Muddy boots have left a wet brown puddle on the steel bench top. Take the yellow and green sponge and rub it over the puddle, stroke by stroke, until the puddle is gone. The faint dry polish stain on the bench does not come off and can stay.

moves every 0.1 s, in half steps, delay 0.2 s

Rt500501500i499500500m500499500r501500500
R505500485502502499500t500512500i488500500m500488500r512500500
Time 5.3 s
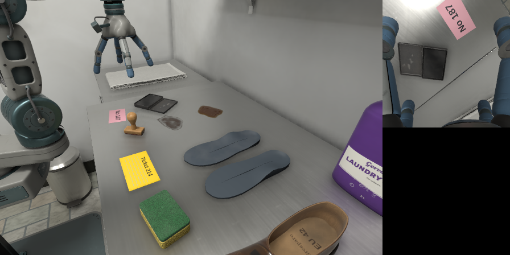C533 R442553433500600500456500590160t500407658i593500658m500593658r407500658e396502379

R512500463503504497500
R522500436506506493500t500511499i489500499m500489499r511500499
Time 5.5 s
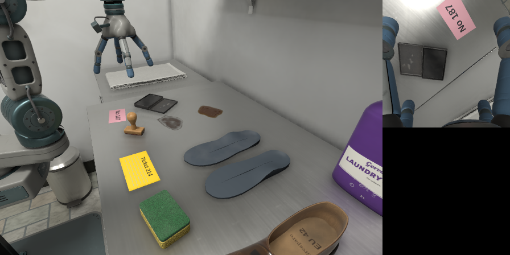C533 R443553432500600500457500590160t500411658i590500658m500590658r410500658e396502378

R532498410509510490500t500510499i490500499m500490499r510500499
R537498396510514487500t500502501i497500501m500497501r503500501e454502443
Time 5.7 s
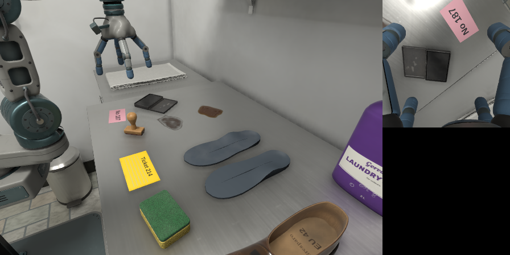C533 R445553426502600502459499591143t500419658i581500658m500581658r419500658e394502374

R537498391510514487500t500507501i490500501m500489501r510500501e451504446
R538500393508514488500t500503500i497500500m500497500r503500500
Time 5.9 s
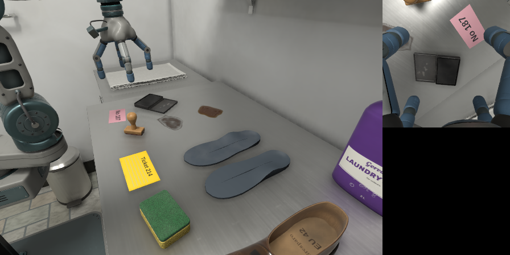C533 R449553416507600506463497593134t500424658i577500658m500577658r423500658e390502366

R540500388508516488500t500507500i491500501m500491501r509500501
R539500390505516492500t500498499i502500499m500502499r498500499
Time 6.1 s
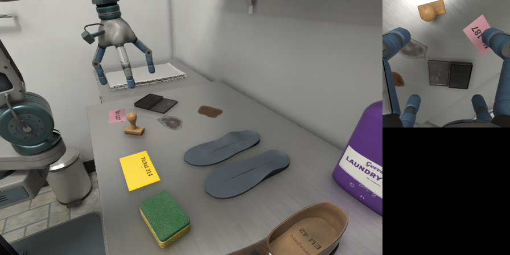C533 R453553405512599509467496594126t500427658i573500658m500572658r427500658e386502361

R538498393502516493500t500498499i502500499m500502499r498500499
R540498392498518494500r497500499
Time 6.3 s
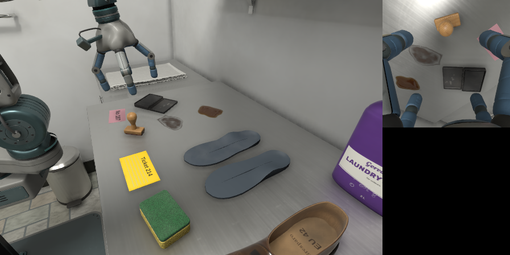C533 R457554393516598510473494596123t500429658i571500659m500570659r429500659e384503356

R540498392496518495500
R540498392492518497500
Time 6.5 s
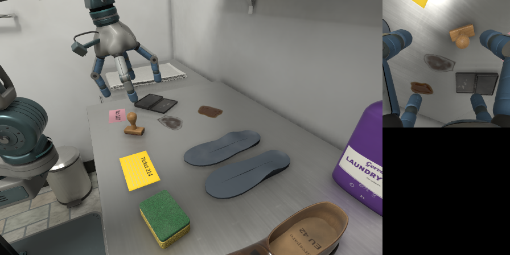C533 R461554382518598509478495598128t500426657i573500658m500573658r427500658e383503355

R539498390490518495500
R539498395488518496500
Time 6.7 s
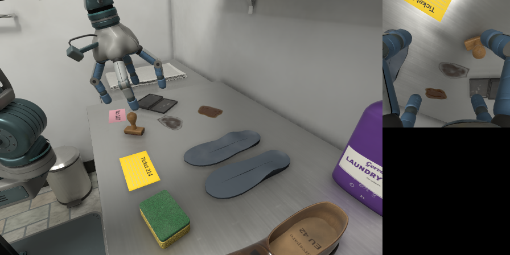C533 R466554371520598506485497599128t500426657i574500657m500573657r427500658e383502355

R539496395486518497500
R540500394484520498500
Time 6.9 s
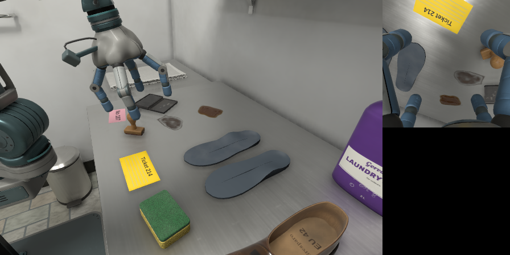C533 R470553360521598502491500600128t500426657i574500657m500573657r427500658e385502357

R540504394484520498500
R540510394482518498500
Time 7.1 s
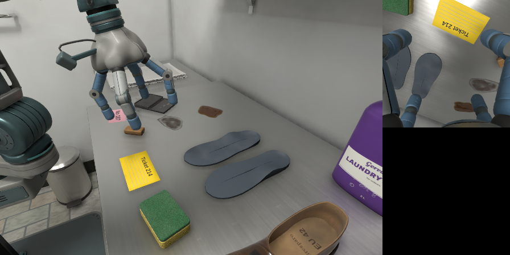C533 R474553348522598496497505600128t500426657i574500657m500574657r427500658e389502361

R540516392482518498500
R540526399482516498500
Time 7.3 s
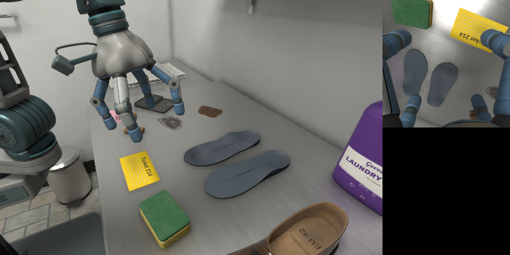C533 R478554337522597490504510599128t500426657i574500657m500574657r427500658e396502362

R537536402482516498500
R533552414484514498500
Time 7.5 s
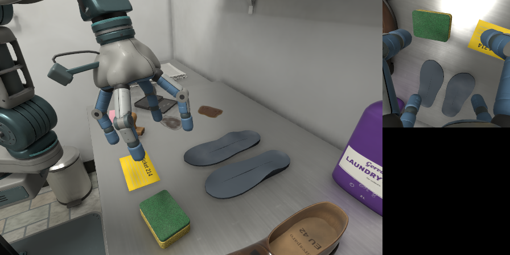C533 R482556326521596483509515598128t500426657i574500657m500574657r427500658e402502361

R528568433487512499500
R518566457491506499500
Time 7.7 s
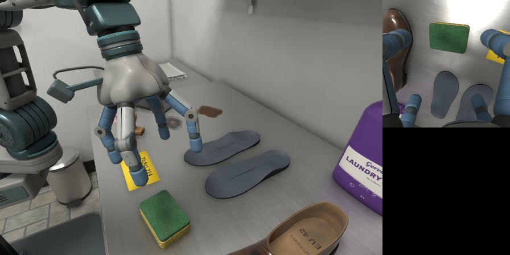C533 R486561316520595477515520597128t500426657i574500657m500574657r427500658e407503358

R510554481
R503532497
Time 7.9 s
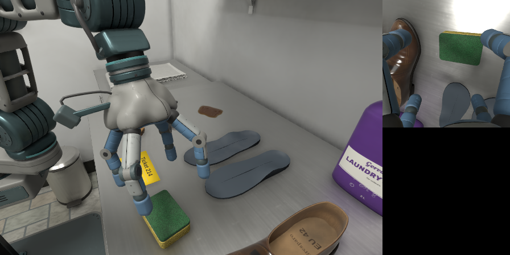C533 R488568311520594473517523596128t500426657i574500657m500574657r427500658e410504356

R501514502
hold
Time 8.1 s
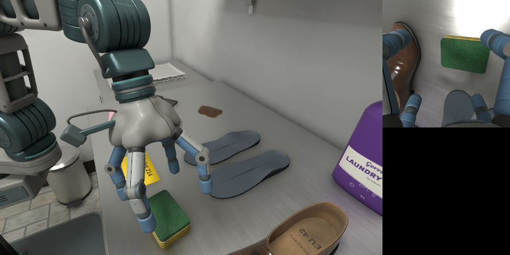C533 R488572310520594473517524596128t500426657i574500657m500574657r427500658e410504356

hold
hold
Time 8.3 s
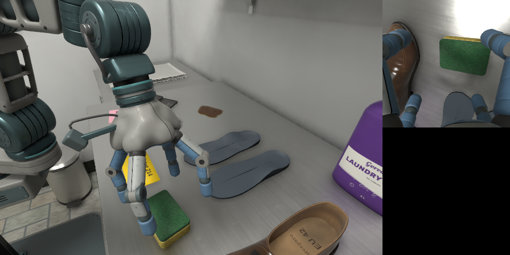C533 R488573310520594473517524596128t500426657i574500657m500574657r427500658e410504356

hold
R500522500500502500500t500506501i495500500m500495500r505500500
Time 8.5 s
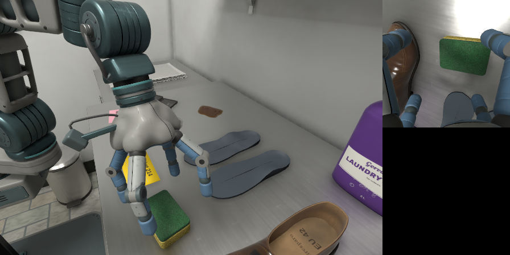C533 R488572310520594473517524596128t500426657i574500657m500574657r427500658e410504356

R499544498
R499558496t500505500i495500500m500495500r505500500
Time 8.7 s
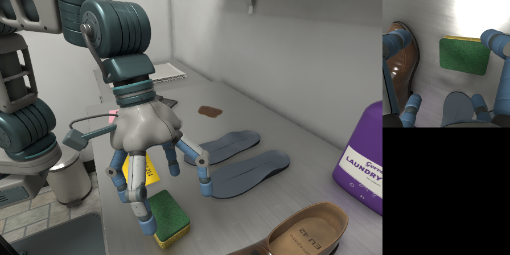C533 R488574310520594473518524595126t500427657i573500657m500573657r427500658e410504356

R499558498t500502500i496500500m500496500r503500500
R500546500t500506500i490500500m500490500r509500500
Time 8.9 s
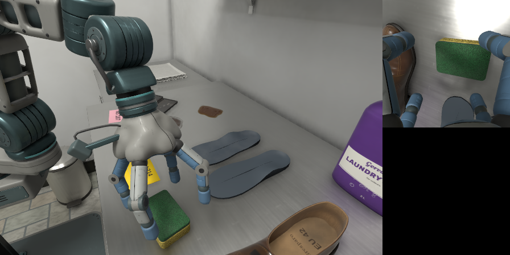C533 R488580310520594472518524595118t500432658i569500657m500569657r431500658e411505356

R500530500t500501500i499500500m500499500r501500500
R498514501t500499500
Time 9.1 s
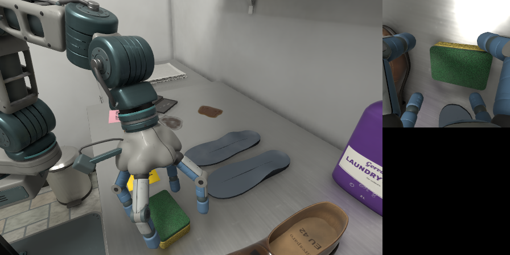C533 R488585310520594472518524595113t500434658i566500657m500566657r434500658e412505355

hold
hold
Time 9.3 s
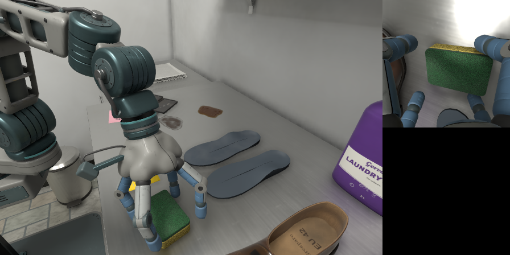C533 R488587310520594472518524595112t500434658i566500657m500565657r434500658e412505355

Rt500506500i494500500m500494500r506500500
Rt500511500i488500500m500488500r512500500
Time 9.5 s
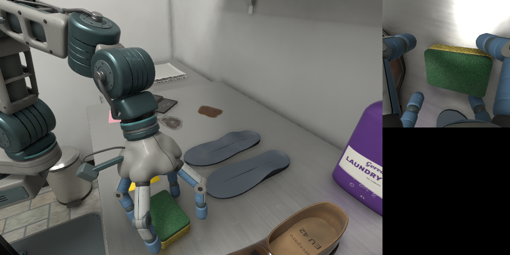C533 R488587310520594472518524595115t500433658i567500657m500567657r433500658e412505355

Rt500511500i488500500m500488500r512500500
Rt500512500i488500500m500488500r512500500
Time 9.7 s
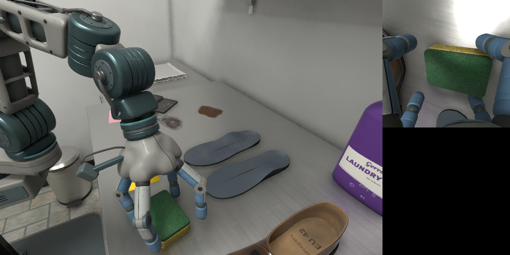C533 R488587310520594472518524595104t500439658i562500657m500562657r438500658e412505355

Rt500507500i493500500m500493500r507500500
Rt500503499i493500499m500493499r506500499
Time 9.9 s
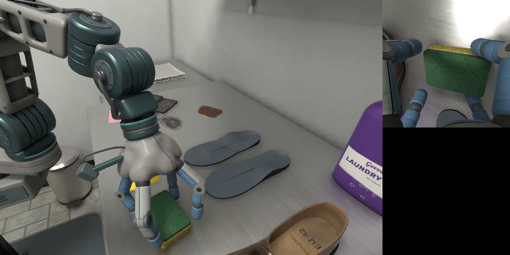C533 R488587310520594472518524595091t500446658i556500658m500556658r445500658e412505355

Rt500505500i495500500m500495500r504500500
Ri495500500m500495500r504500500
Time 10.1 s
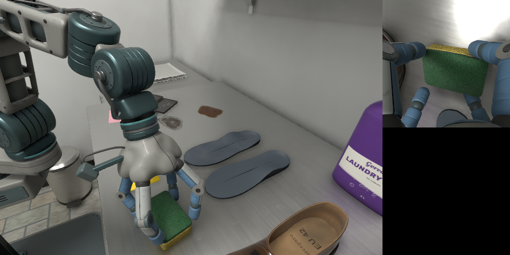C533 R488587310520594472518524595085t500449657i553500658m500553658r449500657e412505355

Ri495500500m500495500r503500500
Ri495500500m500495500
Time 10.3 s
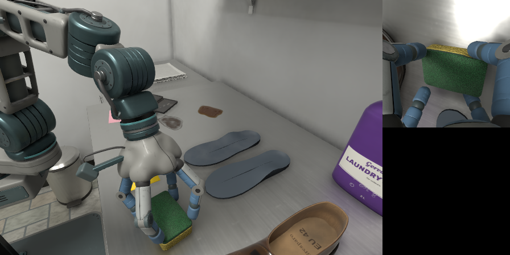C533 R488587310520594472518524595080t500452658i552500658m500552658r452500657e412505355

R500496500t500503499i496500499m500496499r504500499
R500478500t500507498i490500498m500490498r509500498
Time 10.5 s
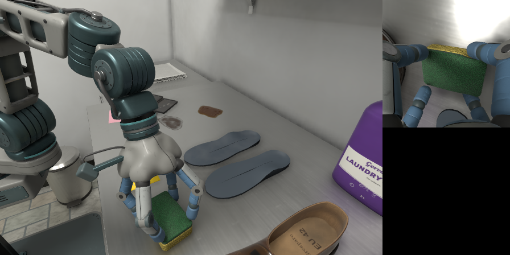C533 R488587310520594472518524595078t500454658i551500658m500551658r453500657e412505355

R500460500t500501500i498500500m500498500r501500500
R500456500t500497501i496500500m500497500r497500501
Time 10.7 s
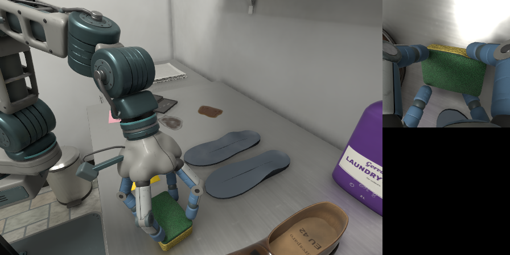C533 R488585310520594473518524595073t500457657i549500657m500549657r456500657e412505355

R500466500m500497500
R500482500m500496500
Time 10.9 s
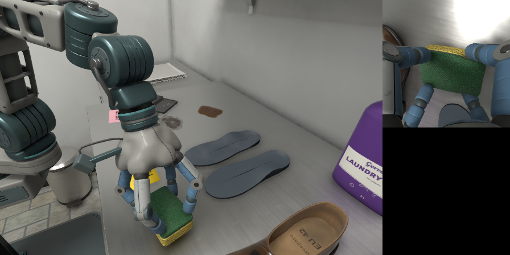C533 R488581310520594472518524595074t500456657i549500658m500549658r456500657e411504356

Ri495500500m500495500r499500500
hold
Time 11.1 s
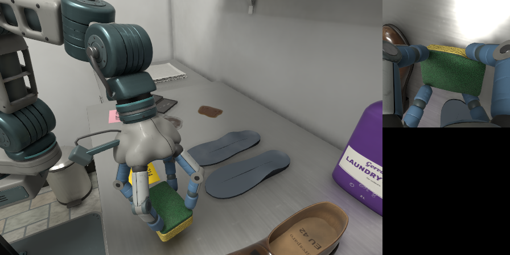C533 R488578310520594473518524595076t500454658i549500658m500549658r454500657e410504356

Ri495500500m500495500
Ri495500499m500495499
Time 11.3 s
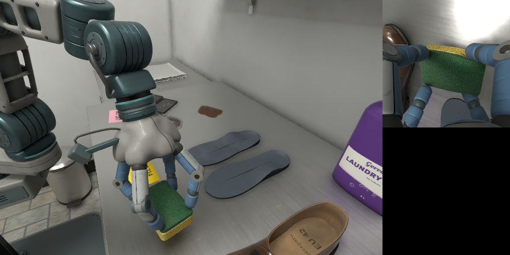C533 R488578310520594473518524595075t500454658i548500658m500548658r454500657e410504356

R503492507i495500499m500495499
R509478524i494500499m500495499
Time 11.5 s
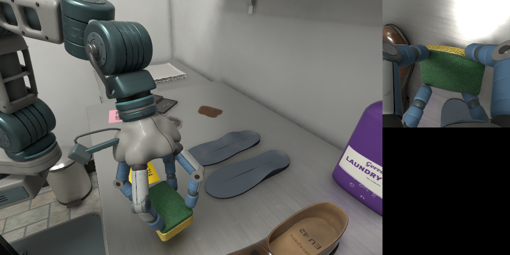C533 R488578310520594473518524595075t500454658i548500658m500548658r454500657e410504356

R518470551500494500500m500495499
R524472579500482500500
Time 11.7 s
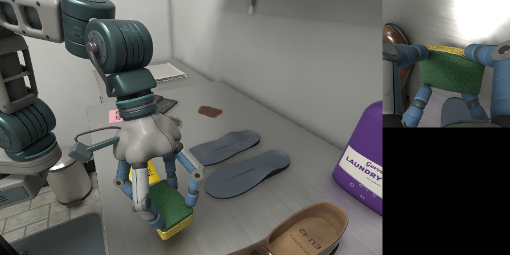C533 R489576312520594473518524595074t500454658i547500658m500547658r454500657e411504357

R528480594500470500500i495500499m500495499
R532488599500464500500
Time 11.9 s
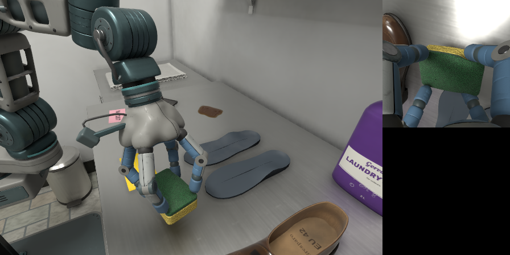C533 R491573319521594474513524596074t500454658i547500658m500547658r454500657e410504360

R531496597500464500500m500495499
R530500594500464500500
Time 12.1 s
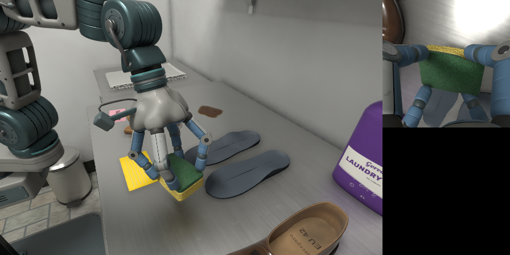C533 R494572330525594476501524597074t500454658i546500658m500547658r454500657e410504363

R528500590500462500500
R528500588500462500500
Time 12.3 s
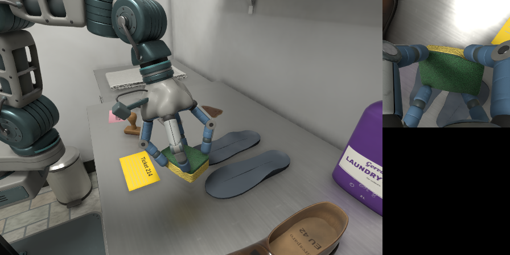C533 R497572340527594480488524596074t500454658i546500658m500546658r454500657e410504365

R527500586500462500500i496500499
R526500584502464499500
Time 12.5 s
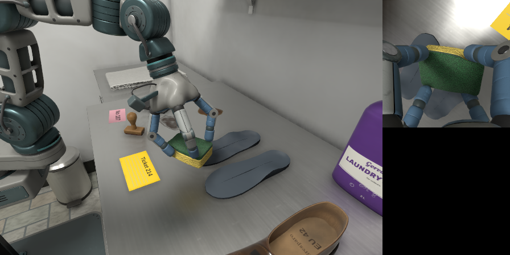C533 R500572349530594483475525594073t500454658i546500658m500546657r454500657e410504367

R528500583502464499500
R528500583502462499500
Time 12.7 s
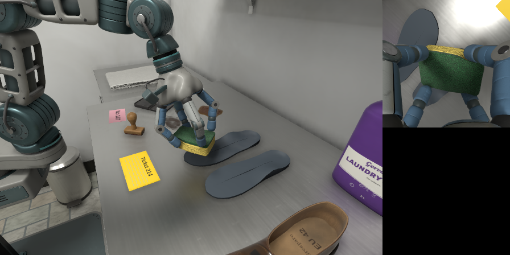C533 R503572358532594487463525589073t500454658i546500657m500546657r454500657e411504369

R527500586500462500500
R526500584500464500500
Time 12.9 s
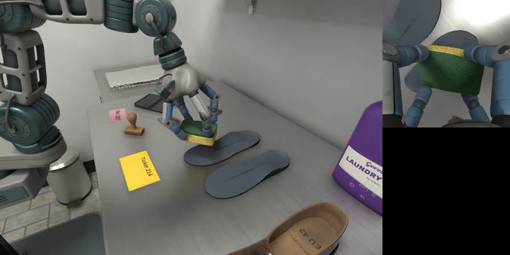C533 R506572367533594492451524584073t500454658i546500657m500546657r454500657e413505371

R528500588502464499500
R531502591502462499500
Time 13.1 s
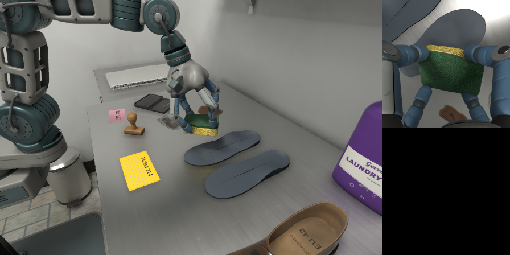C533 R509572376533594496440524577073t500454658i546500657m500546657r454500657e415506373

R532508593502462499500i497500499
R531520597499464498500
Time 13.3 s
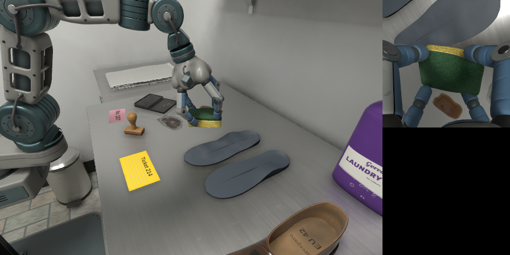C533 R512572385534594501431524568073t500454658i546500657m500546657r454500657e419507375

R527538586499470498500
R522552569502478499500
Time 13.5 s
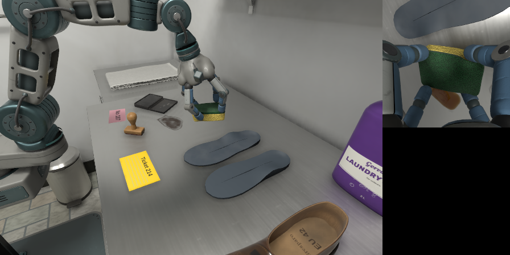C533 R515574395533594505422524558073t500454658i546500657m500546657r454500657e423509378

R516554541502488499500
R508542521
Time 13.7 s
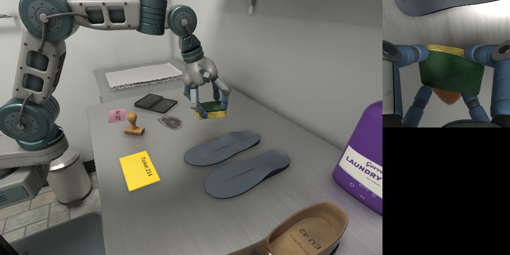C533 R517579403533594508417524551073t500454658i547500657m500546657r454500657e426512381

R501524508
hold
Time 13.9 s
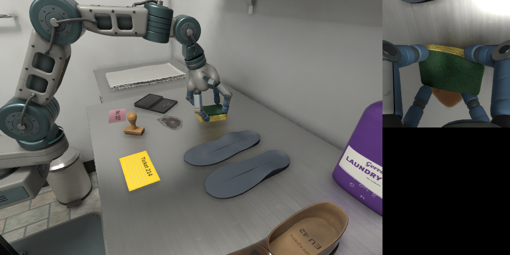C533 R519584406533594509416524549073t500454658i547500657m500546657r454500657e428513382

hold
R500500500
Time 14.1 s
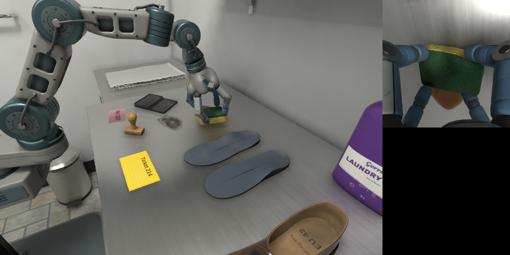C533 R519585406533594509416524549073t500454658i547500657m500546657r454500657e428513382

Ri496500500
R501502502
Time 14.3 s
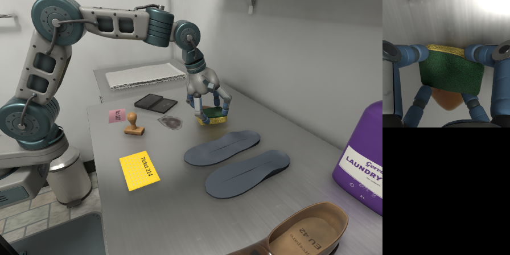C533 R519585406533594509417524549073t500454658i547500657m500546657r454500657e428513382

R498514507
R494524517
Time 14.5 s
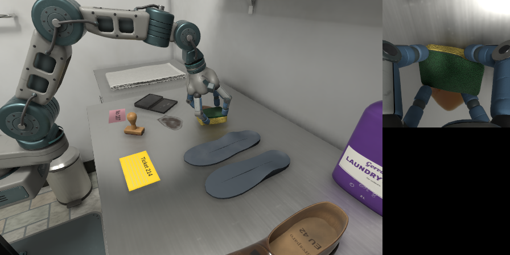C533 R519586406533594509417524549073t500454658i547500658m500546657r454500657e428513382

R488520537
R485508555
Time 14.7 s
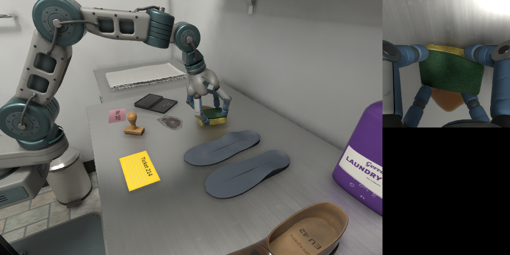C533 R518588408533594509417524549073t500454658i547500658m500546657r454500657e428513383

R480504570
R478504577m500497499
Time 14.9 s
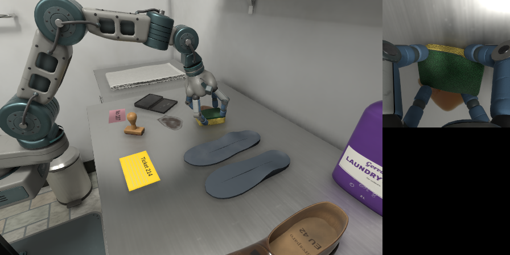C533 R517589413533594509417524550073t500454658i547500658m500545657r454500657e428513386

R477502580
R478502581i495500499
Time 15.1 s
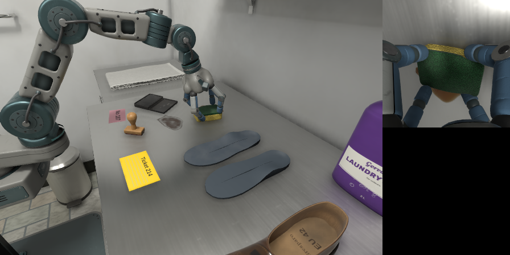C533 R515589420533594509417524550073t500454658i547500658m500545657r454500657e427513390

R479502579m500498500
R484502575
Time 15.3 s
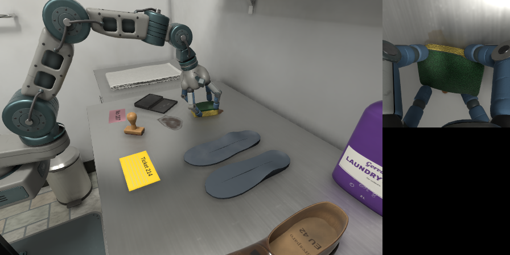C533 R512589429533594509417524550073t500454658i547500658m500545657r454500657e426514394

R505502562
R529502547t500500499m500498500
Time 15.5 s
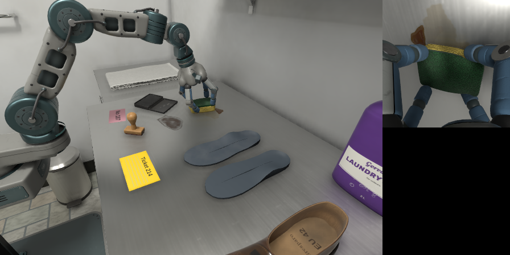C533 R510589436533594509417524550073t500454658i546500657m500546657r454500657e426515398

R549504522
R556502502
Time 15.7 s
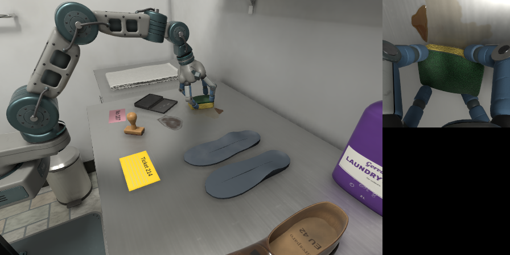C533 R513589441533594509417524549074t500454657i546500657m500546657r454500657e428518402

R549502470
R538502442
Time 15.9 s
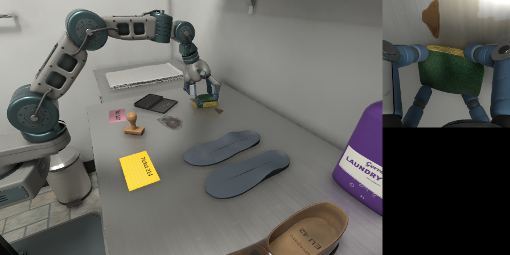C533 R518589442532594509416524549074t500454657i546500657m500547657r453500657e433523404

R529502425t500500501
R526502419
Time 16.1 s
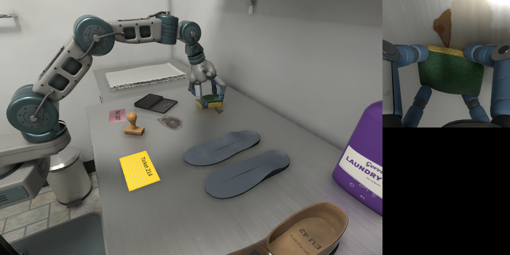C533 R522589438533594509416524549074t500454657i546500657m500547657r453500657e435524402

R525502420i497500500
R521502421
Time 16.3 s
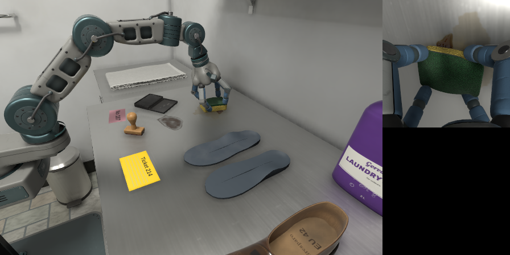C533 R524589430533594509417524549074t500454657i546500657m500547657r453500657e436523397

R512502427
R501502437
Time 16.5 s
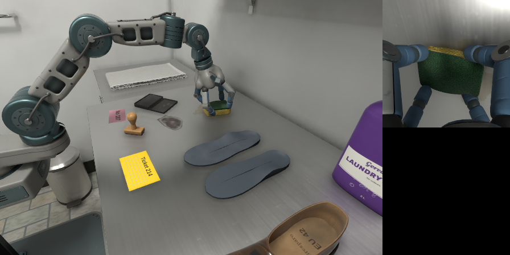C533 R527589422533594509417524549074t500454658i546500657m500547657r453500657e437523392

R484502463
R468502495
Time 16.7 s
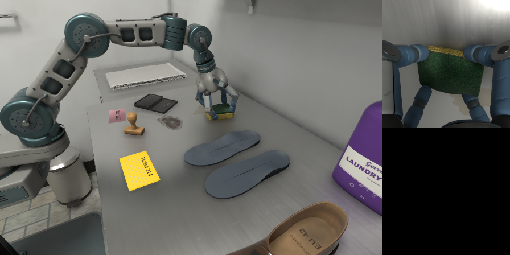C533 R527589415533594509417524550074t500454658i546500658m500547657r453500657e437521389

R466502535
R471502563m500497500r501500501
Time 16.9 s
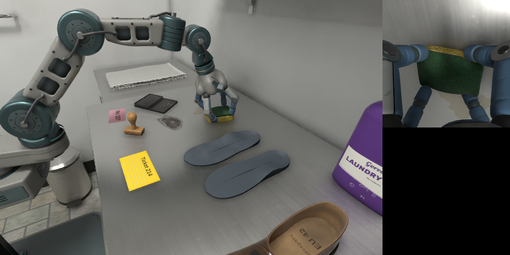C533 R524589414533594509417524550074t500454658i546500658m500547657r453500657e434518387

R477502578i497500499r501500500
R477502580
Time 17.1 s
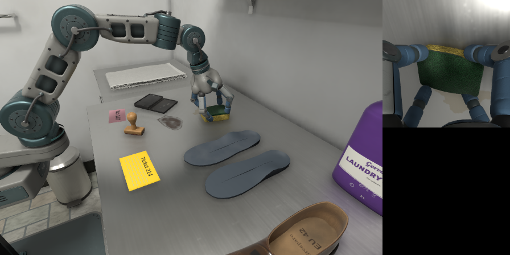C533 R521589419533594509417524550074t500454658i546500658m500547657r453500657e432517390

R477502580m500497500
R477502580
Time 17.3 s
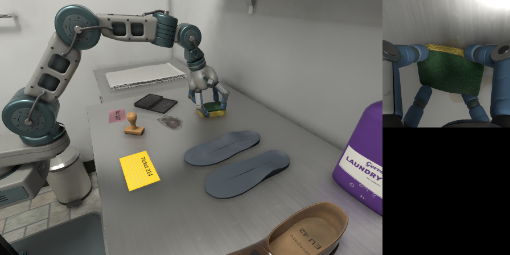C533 R519589427533594509417524550074t500454658i547500657m500546658r454500658e431518395

R479502579r499500500
R478500577t500500499
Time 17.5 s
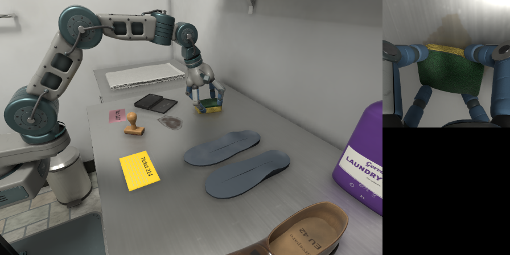C533 R516589435533594509417524550074t500454658i547500657m500546658r454500657e430519399

R484488564
R488474547m500497499
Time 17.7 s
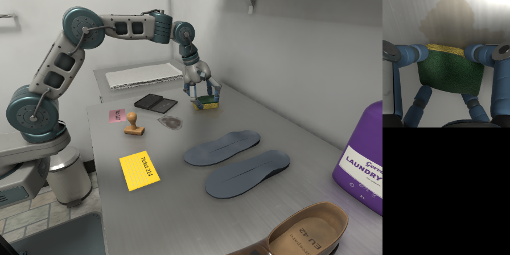C533 R514589443533594509417524549074t500454657i547500657m500546658r454500657e429520404

R493466531
R495468519t500500501
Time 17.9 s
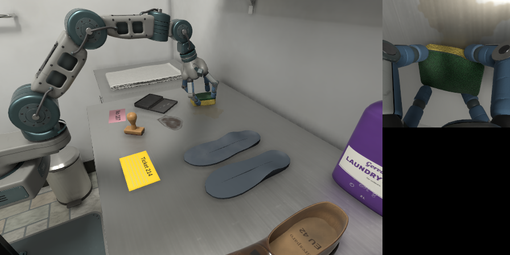C533 R513586448533594509417524549074t500454657i547500657m500547658r453500657e429521407

R499480509
hold
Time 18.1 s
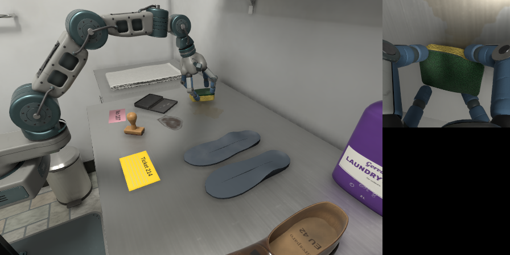C533 R512583450533594509417524549074t500454657i547500657m500547658r453500657e428521409

R500500500m500496499
hold
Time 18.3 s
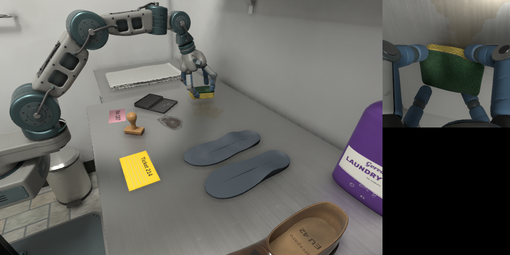C533 R512582451533594509417524550074t500454658i547500657m500547658r453500657e428521409

hold
Ri496500500m500496499
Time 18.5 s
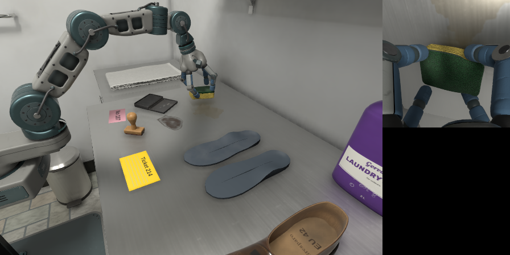C533 R512582451533594509417524550074t500454658i547500657m500547657r453500657e428521409

R499490492
R496472480
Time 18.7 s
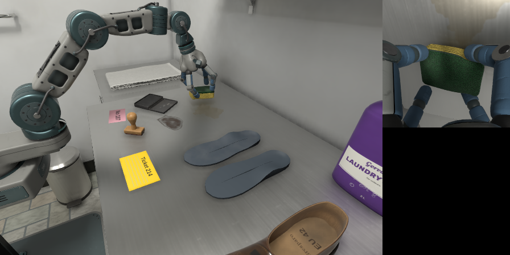C533 R512582451533594509417524550074t500454658i547500657m500547657r453500657e428521409

R492458456500504500500
R487454428500510500500
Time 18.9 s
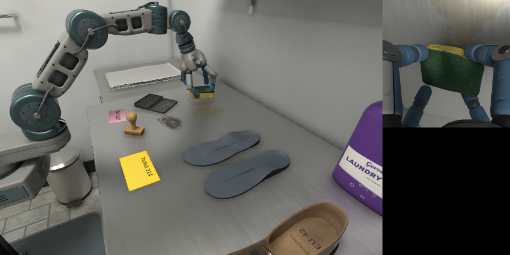C533 R512580449533594509417524549074t500454658i547500658m500547657r453500657e428520408

R484462403500518500500
R481478391500522500500m500496500
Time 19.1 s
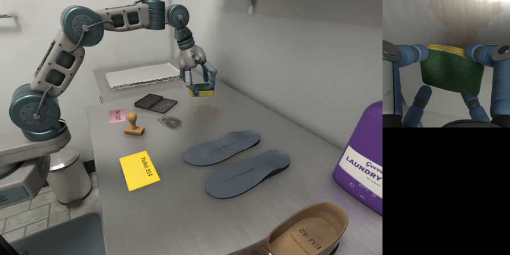C533 R511575442533594508418525552074t500454658i547500658m500547657r453500657e425516404

R478492388501526502500
R478498388501528502500
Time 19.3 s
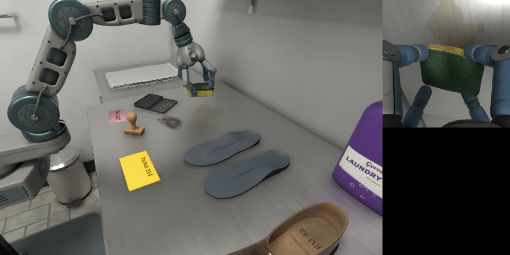C533 R509572431534594506423525558074t500454658i547500658m500547657r453500657e421512397

R480498388498530501500
R480500388498532501500
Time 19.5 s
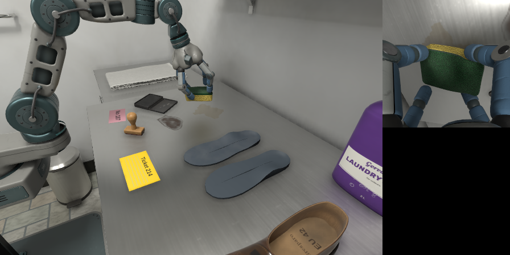C533 R507572419534594503429524566074t500454658i547500658m500547658r453500657e417509391

R478500388498532501500i495500499
R479500386501534502500m500495499
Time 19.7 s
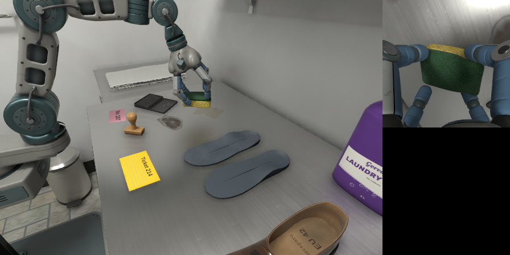C533 R505572408535594499437524573074t500454658i547500658m500547658r453500657e414506387

R480500388501534502500
R481500390498534501500
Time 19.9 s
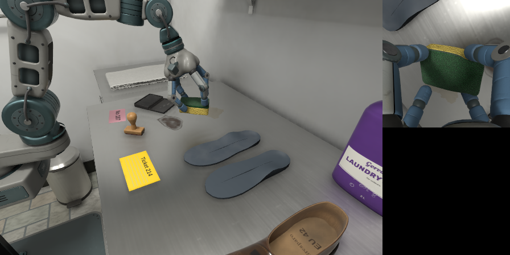C533 R502572396534594495446524581074t500454658i547500658m500547658r453500657e411505382

R481500390498532501500
R481500390498532501500
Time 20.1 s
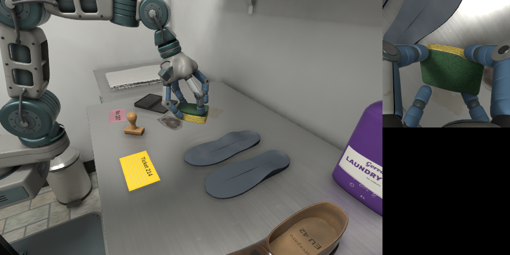C533 R500572384533594491456524587074t500454658i546500658m500546658r453500657e408504379

R481500385500534500500
R480498388500534500500
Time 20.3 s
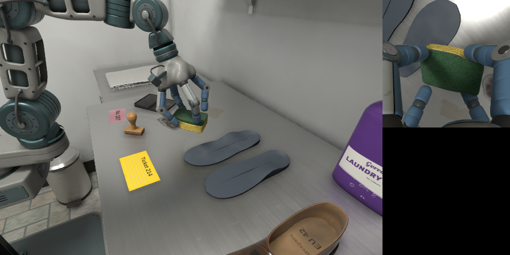C533 R498572372532594487466524591074t500454658i546500658m500546658r453500657e407503375

R478500388499532503500
R480500388498532501500i496500499
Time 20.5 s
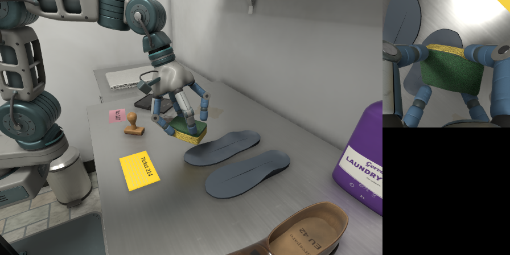C533 R496572360530594483478524595074t500454658i546500658m500546658r453500657e406503372

R482500387500532500500
R480498388500530500500
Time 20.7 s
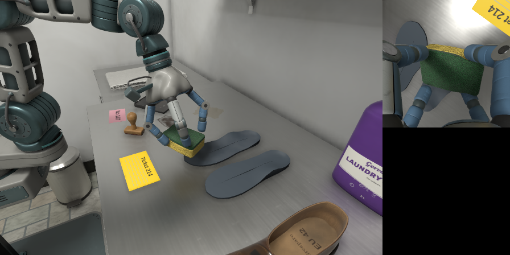C533 R494572348527594480489524596074t500454658i546500658m500546658r453500657e406503369

R481504390500530500500m500496499
R481512391498528501500i496500499
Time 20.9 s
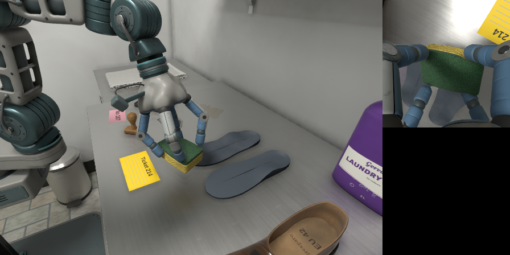C533 R492572336525594477500524597074t500454658i546500657m500546658r453500657e406503366

R482526400498524501500
R484540416500518500500
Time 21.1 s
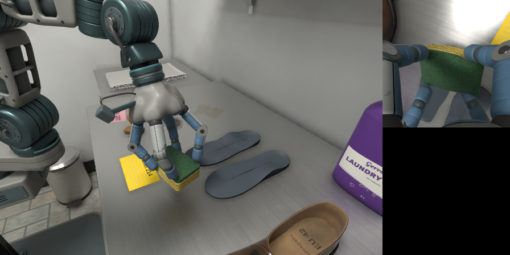C533 R490573325522594475510524597073t500454658i546500657m500546657r453500657e408503362

R488552440500512500500
R493554466
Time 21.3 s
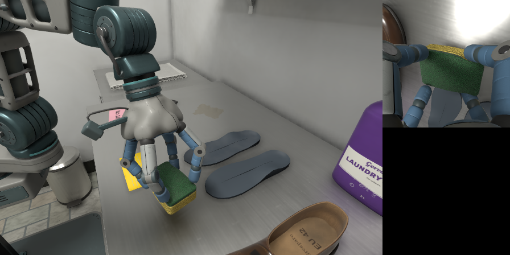C533 R488577316520594473516524596073t500454658i546500657m500546657r453500657e409504358

R498546484
R499532492
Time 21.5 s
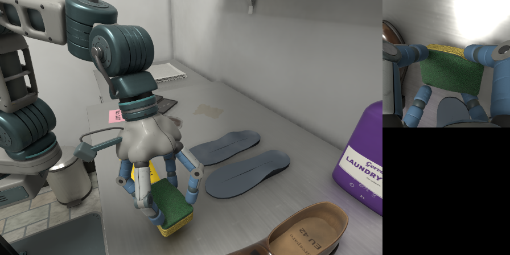C533 R488583312520594473518524595073t500454658i546500657m500546657r453500657e411504356

R498518494
R497508499
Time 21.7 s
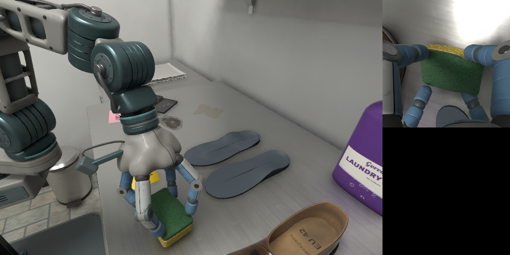C533 R488587311520594472518524595073t500454658i546500657m500546657r453500657e412505355

R500502500
hold
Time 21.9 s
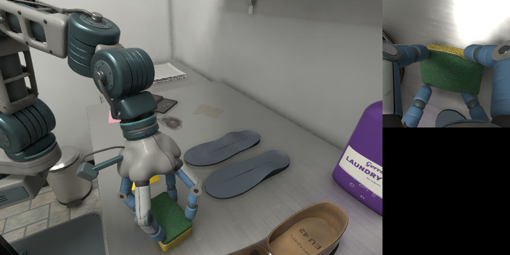C533 R487588310520594472518524595073t500454658i546500657m500546657r453500657e412505355

hold
hold
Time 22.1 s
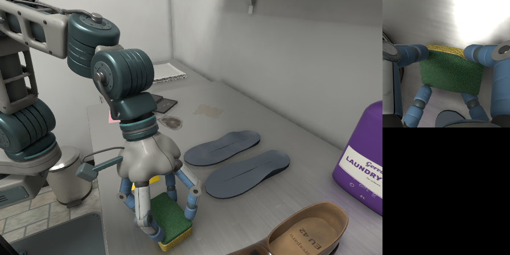C533 R487588310520594472518524595073t500454658i546500657m500546657r453500657e412505355

Rt500494500i503500500m500503500r495500500
Rt500482500i517500500m500517500r483500500
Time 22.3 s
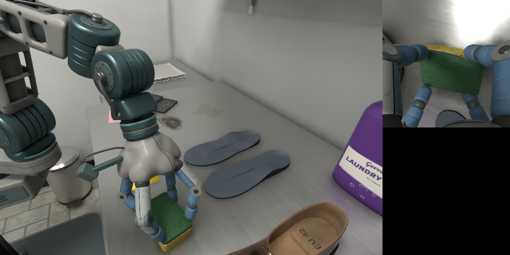C533 R487588310520594472518524595073t500454658i546500657m500546657r453500657e412505355

Rt500480500i523500499m500524499r480500500
Ri522500499m500522499
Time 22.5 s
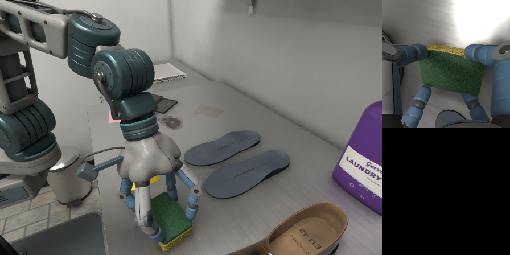C533 R488588310520594472518524595087t500446658i552500658m500552658r448500658e412505355

Ri511500499m500511499
Ri502500500m500501500
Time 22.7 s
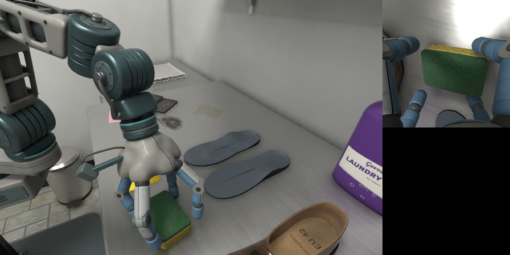C533 R488588310520594472518524595114t500434658i567500657m500567657r436500658e412505355

R500498500t500496500i501500501m500501501r495500500
R500482500
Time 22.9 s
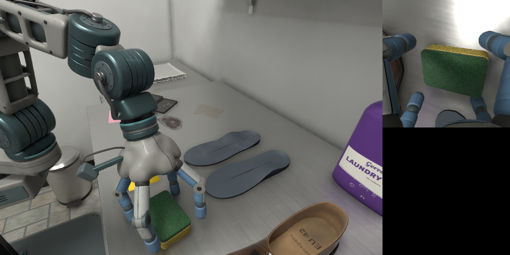C533 R488588310520594472518524595119t500433658i571500657m500571657r433500657e412505355

R500462500t500494500i504500501m500504501r494500500
R498438501503500497500t500484500i515500500m500515500r483500500
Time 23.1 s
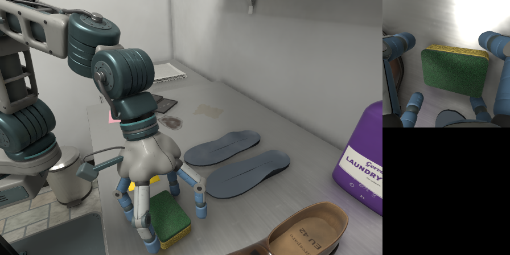C533 R488586310520594472518524595122t500430658i571500657m500571658r430500658e411505355

R499420498505500496500t500479500i521500500m500521500r478500500
R499414498507498495500
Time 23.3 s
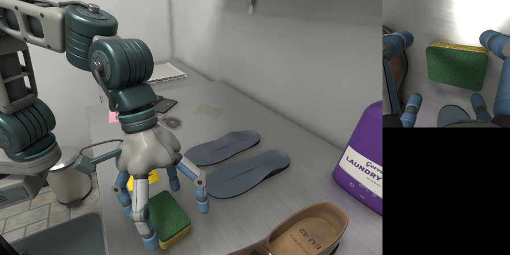C533 R488580310521594473518523595133t500424658i576500658m500576658r425500658e410504355

R500422500509498495500t500492499
R500442500507498495500
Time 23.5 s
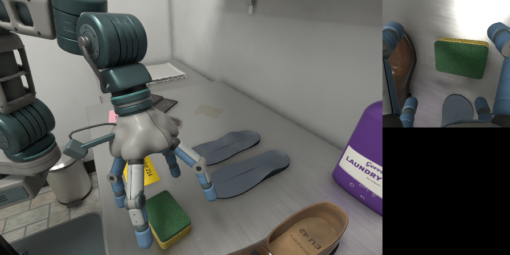C533 R487571310523594475518521596160t500409658i591500658m500591658r410500658e408504355

R499464498r499500500
R500484500502500499500
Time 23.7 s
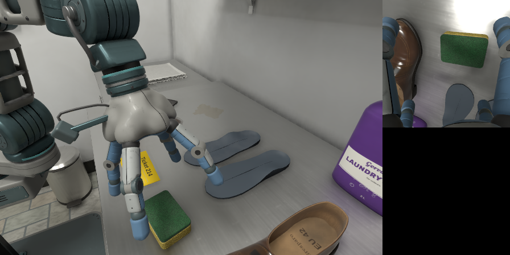C533 R487565310525594478518518597160t500407657i593500658m500593658r407500658e406503354

R500496500502500499500
hold
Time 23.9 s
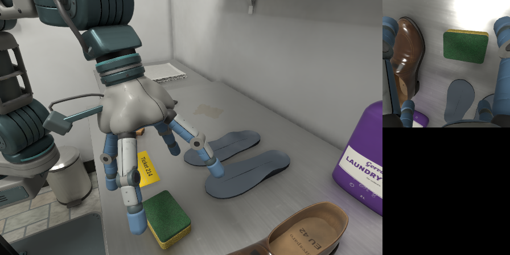C533 R487563310525594478518517597160t500407657i593500658m500593658r407500657e406503354

hold
hold
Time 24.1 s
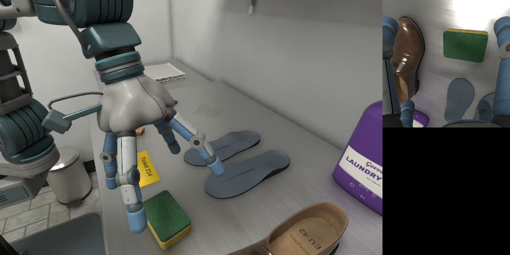C533 R487563310525594479518517597160t500407657i593500658m500593658r406500658e406503354

hold
hold
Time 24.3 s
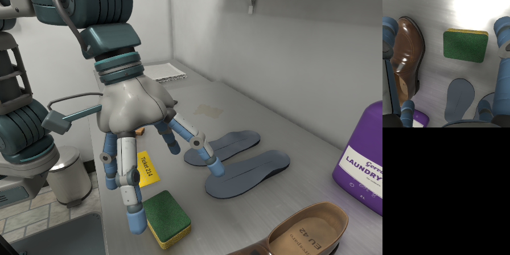C533 R487563310525594479518517597160t500407657i593500658m500593658r406500658e406503354

hold
hold
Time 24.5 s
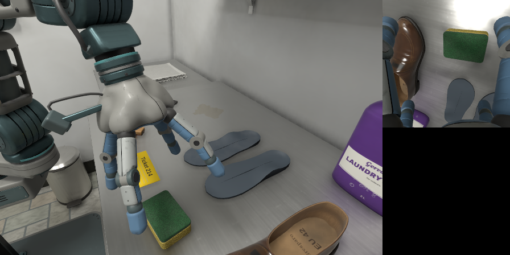C533 R487563310525594479518517597160t500407657i593500658m500593658r406500658e406503354

hold
hold
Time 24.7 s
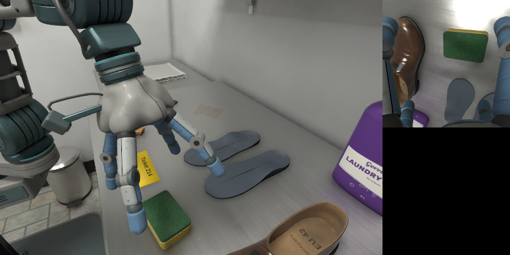C533 R487563310525594479518517597160t500407657i593500658m500593658r406500658e406503354

hold
hold
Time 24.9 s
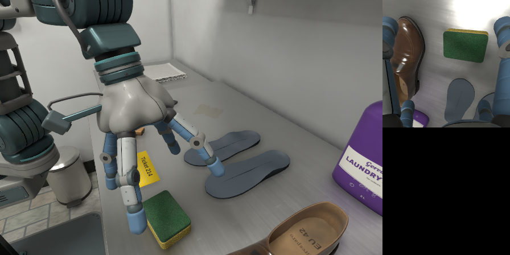C533 R487563310525594479518517597160t500407657i593500658m500593658r406500658e406503354

hold
hold
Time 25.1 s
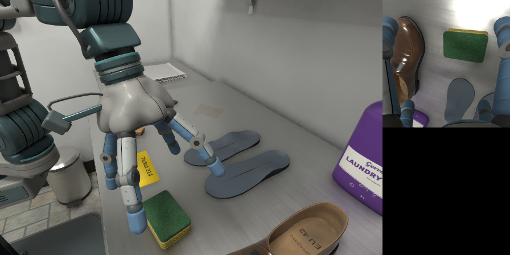C533 R487563310525594479518517597160t500407657i593500658m500593658r406500658e406503354

hold
hold
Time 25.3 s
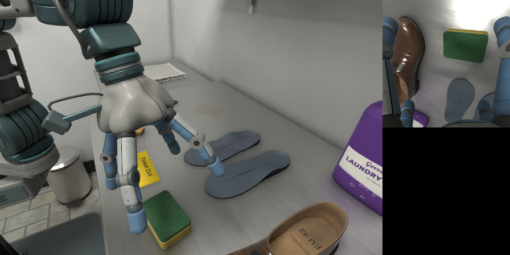C533 R487563310525594479518517597160t500407657i593500658m500593658r406500658e406503354

hold
hold
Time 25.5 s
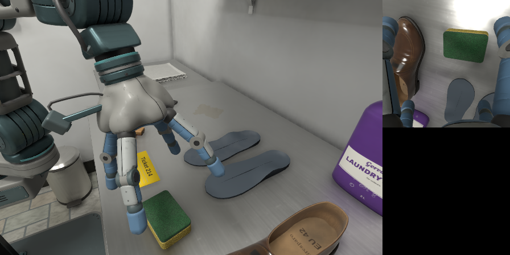C533 R487563310525594479518517597160t500407657i593500658m500593658r406500658e406503354

done
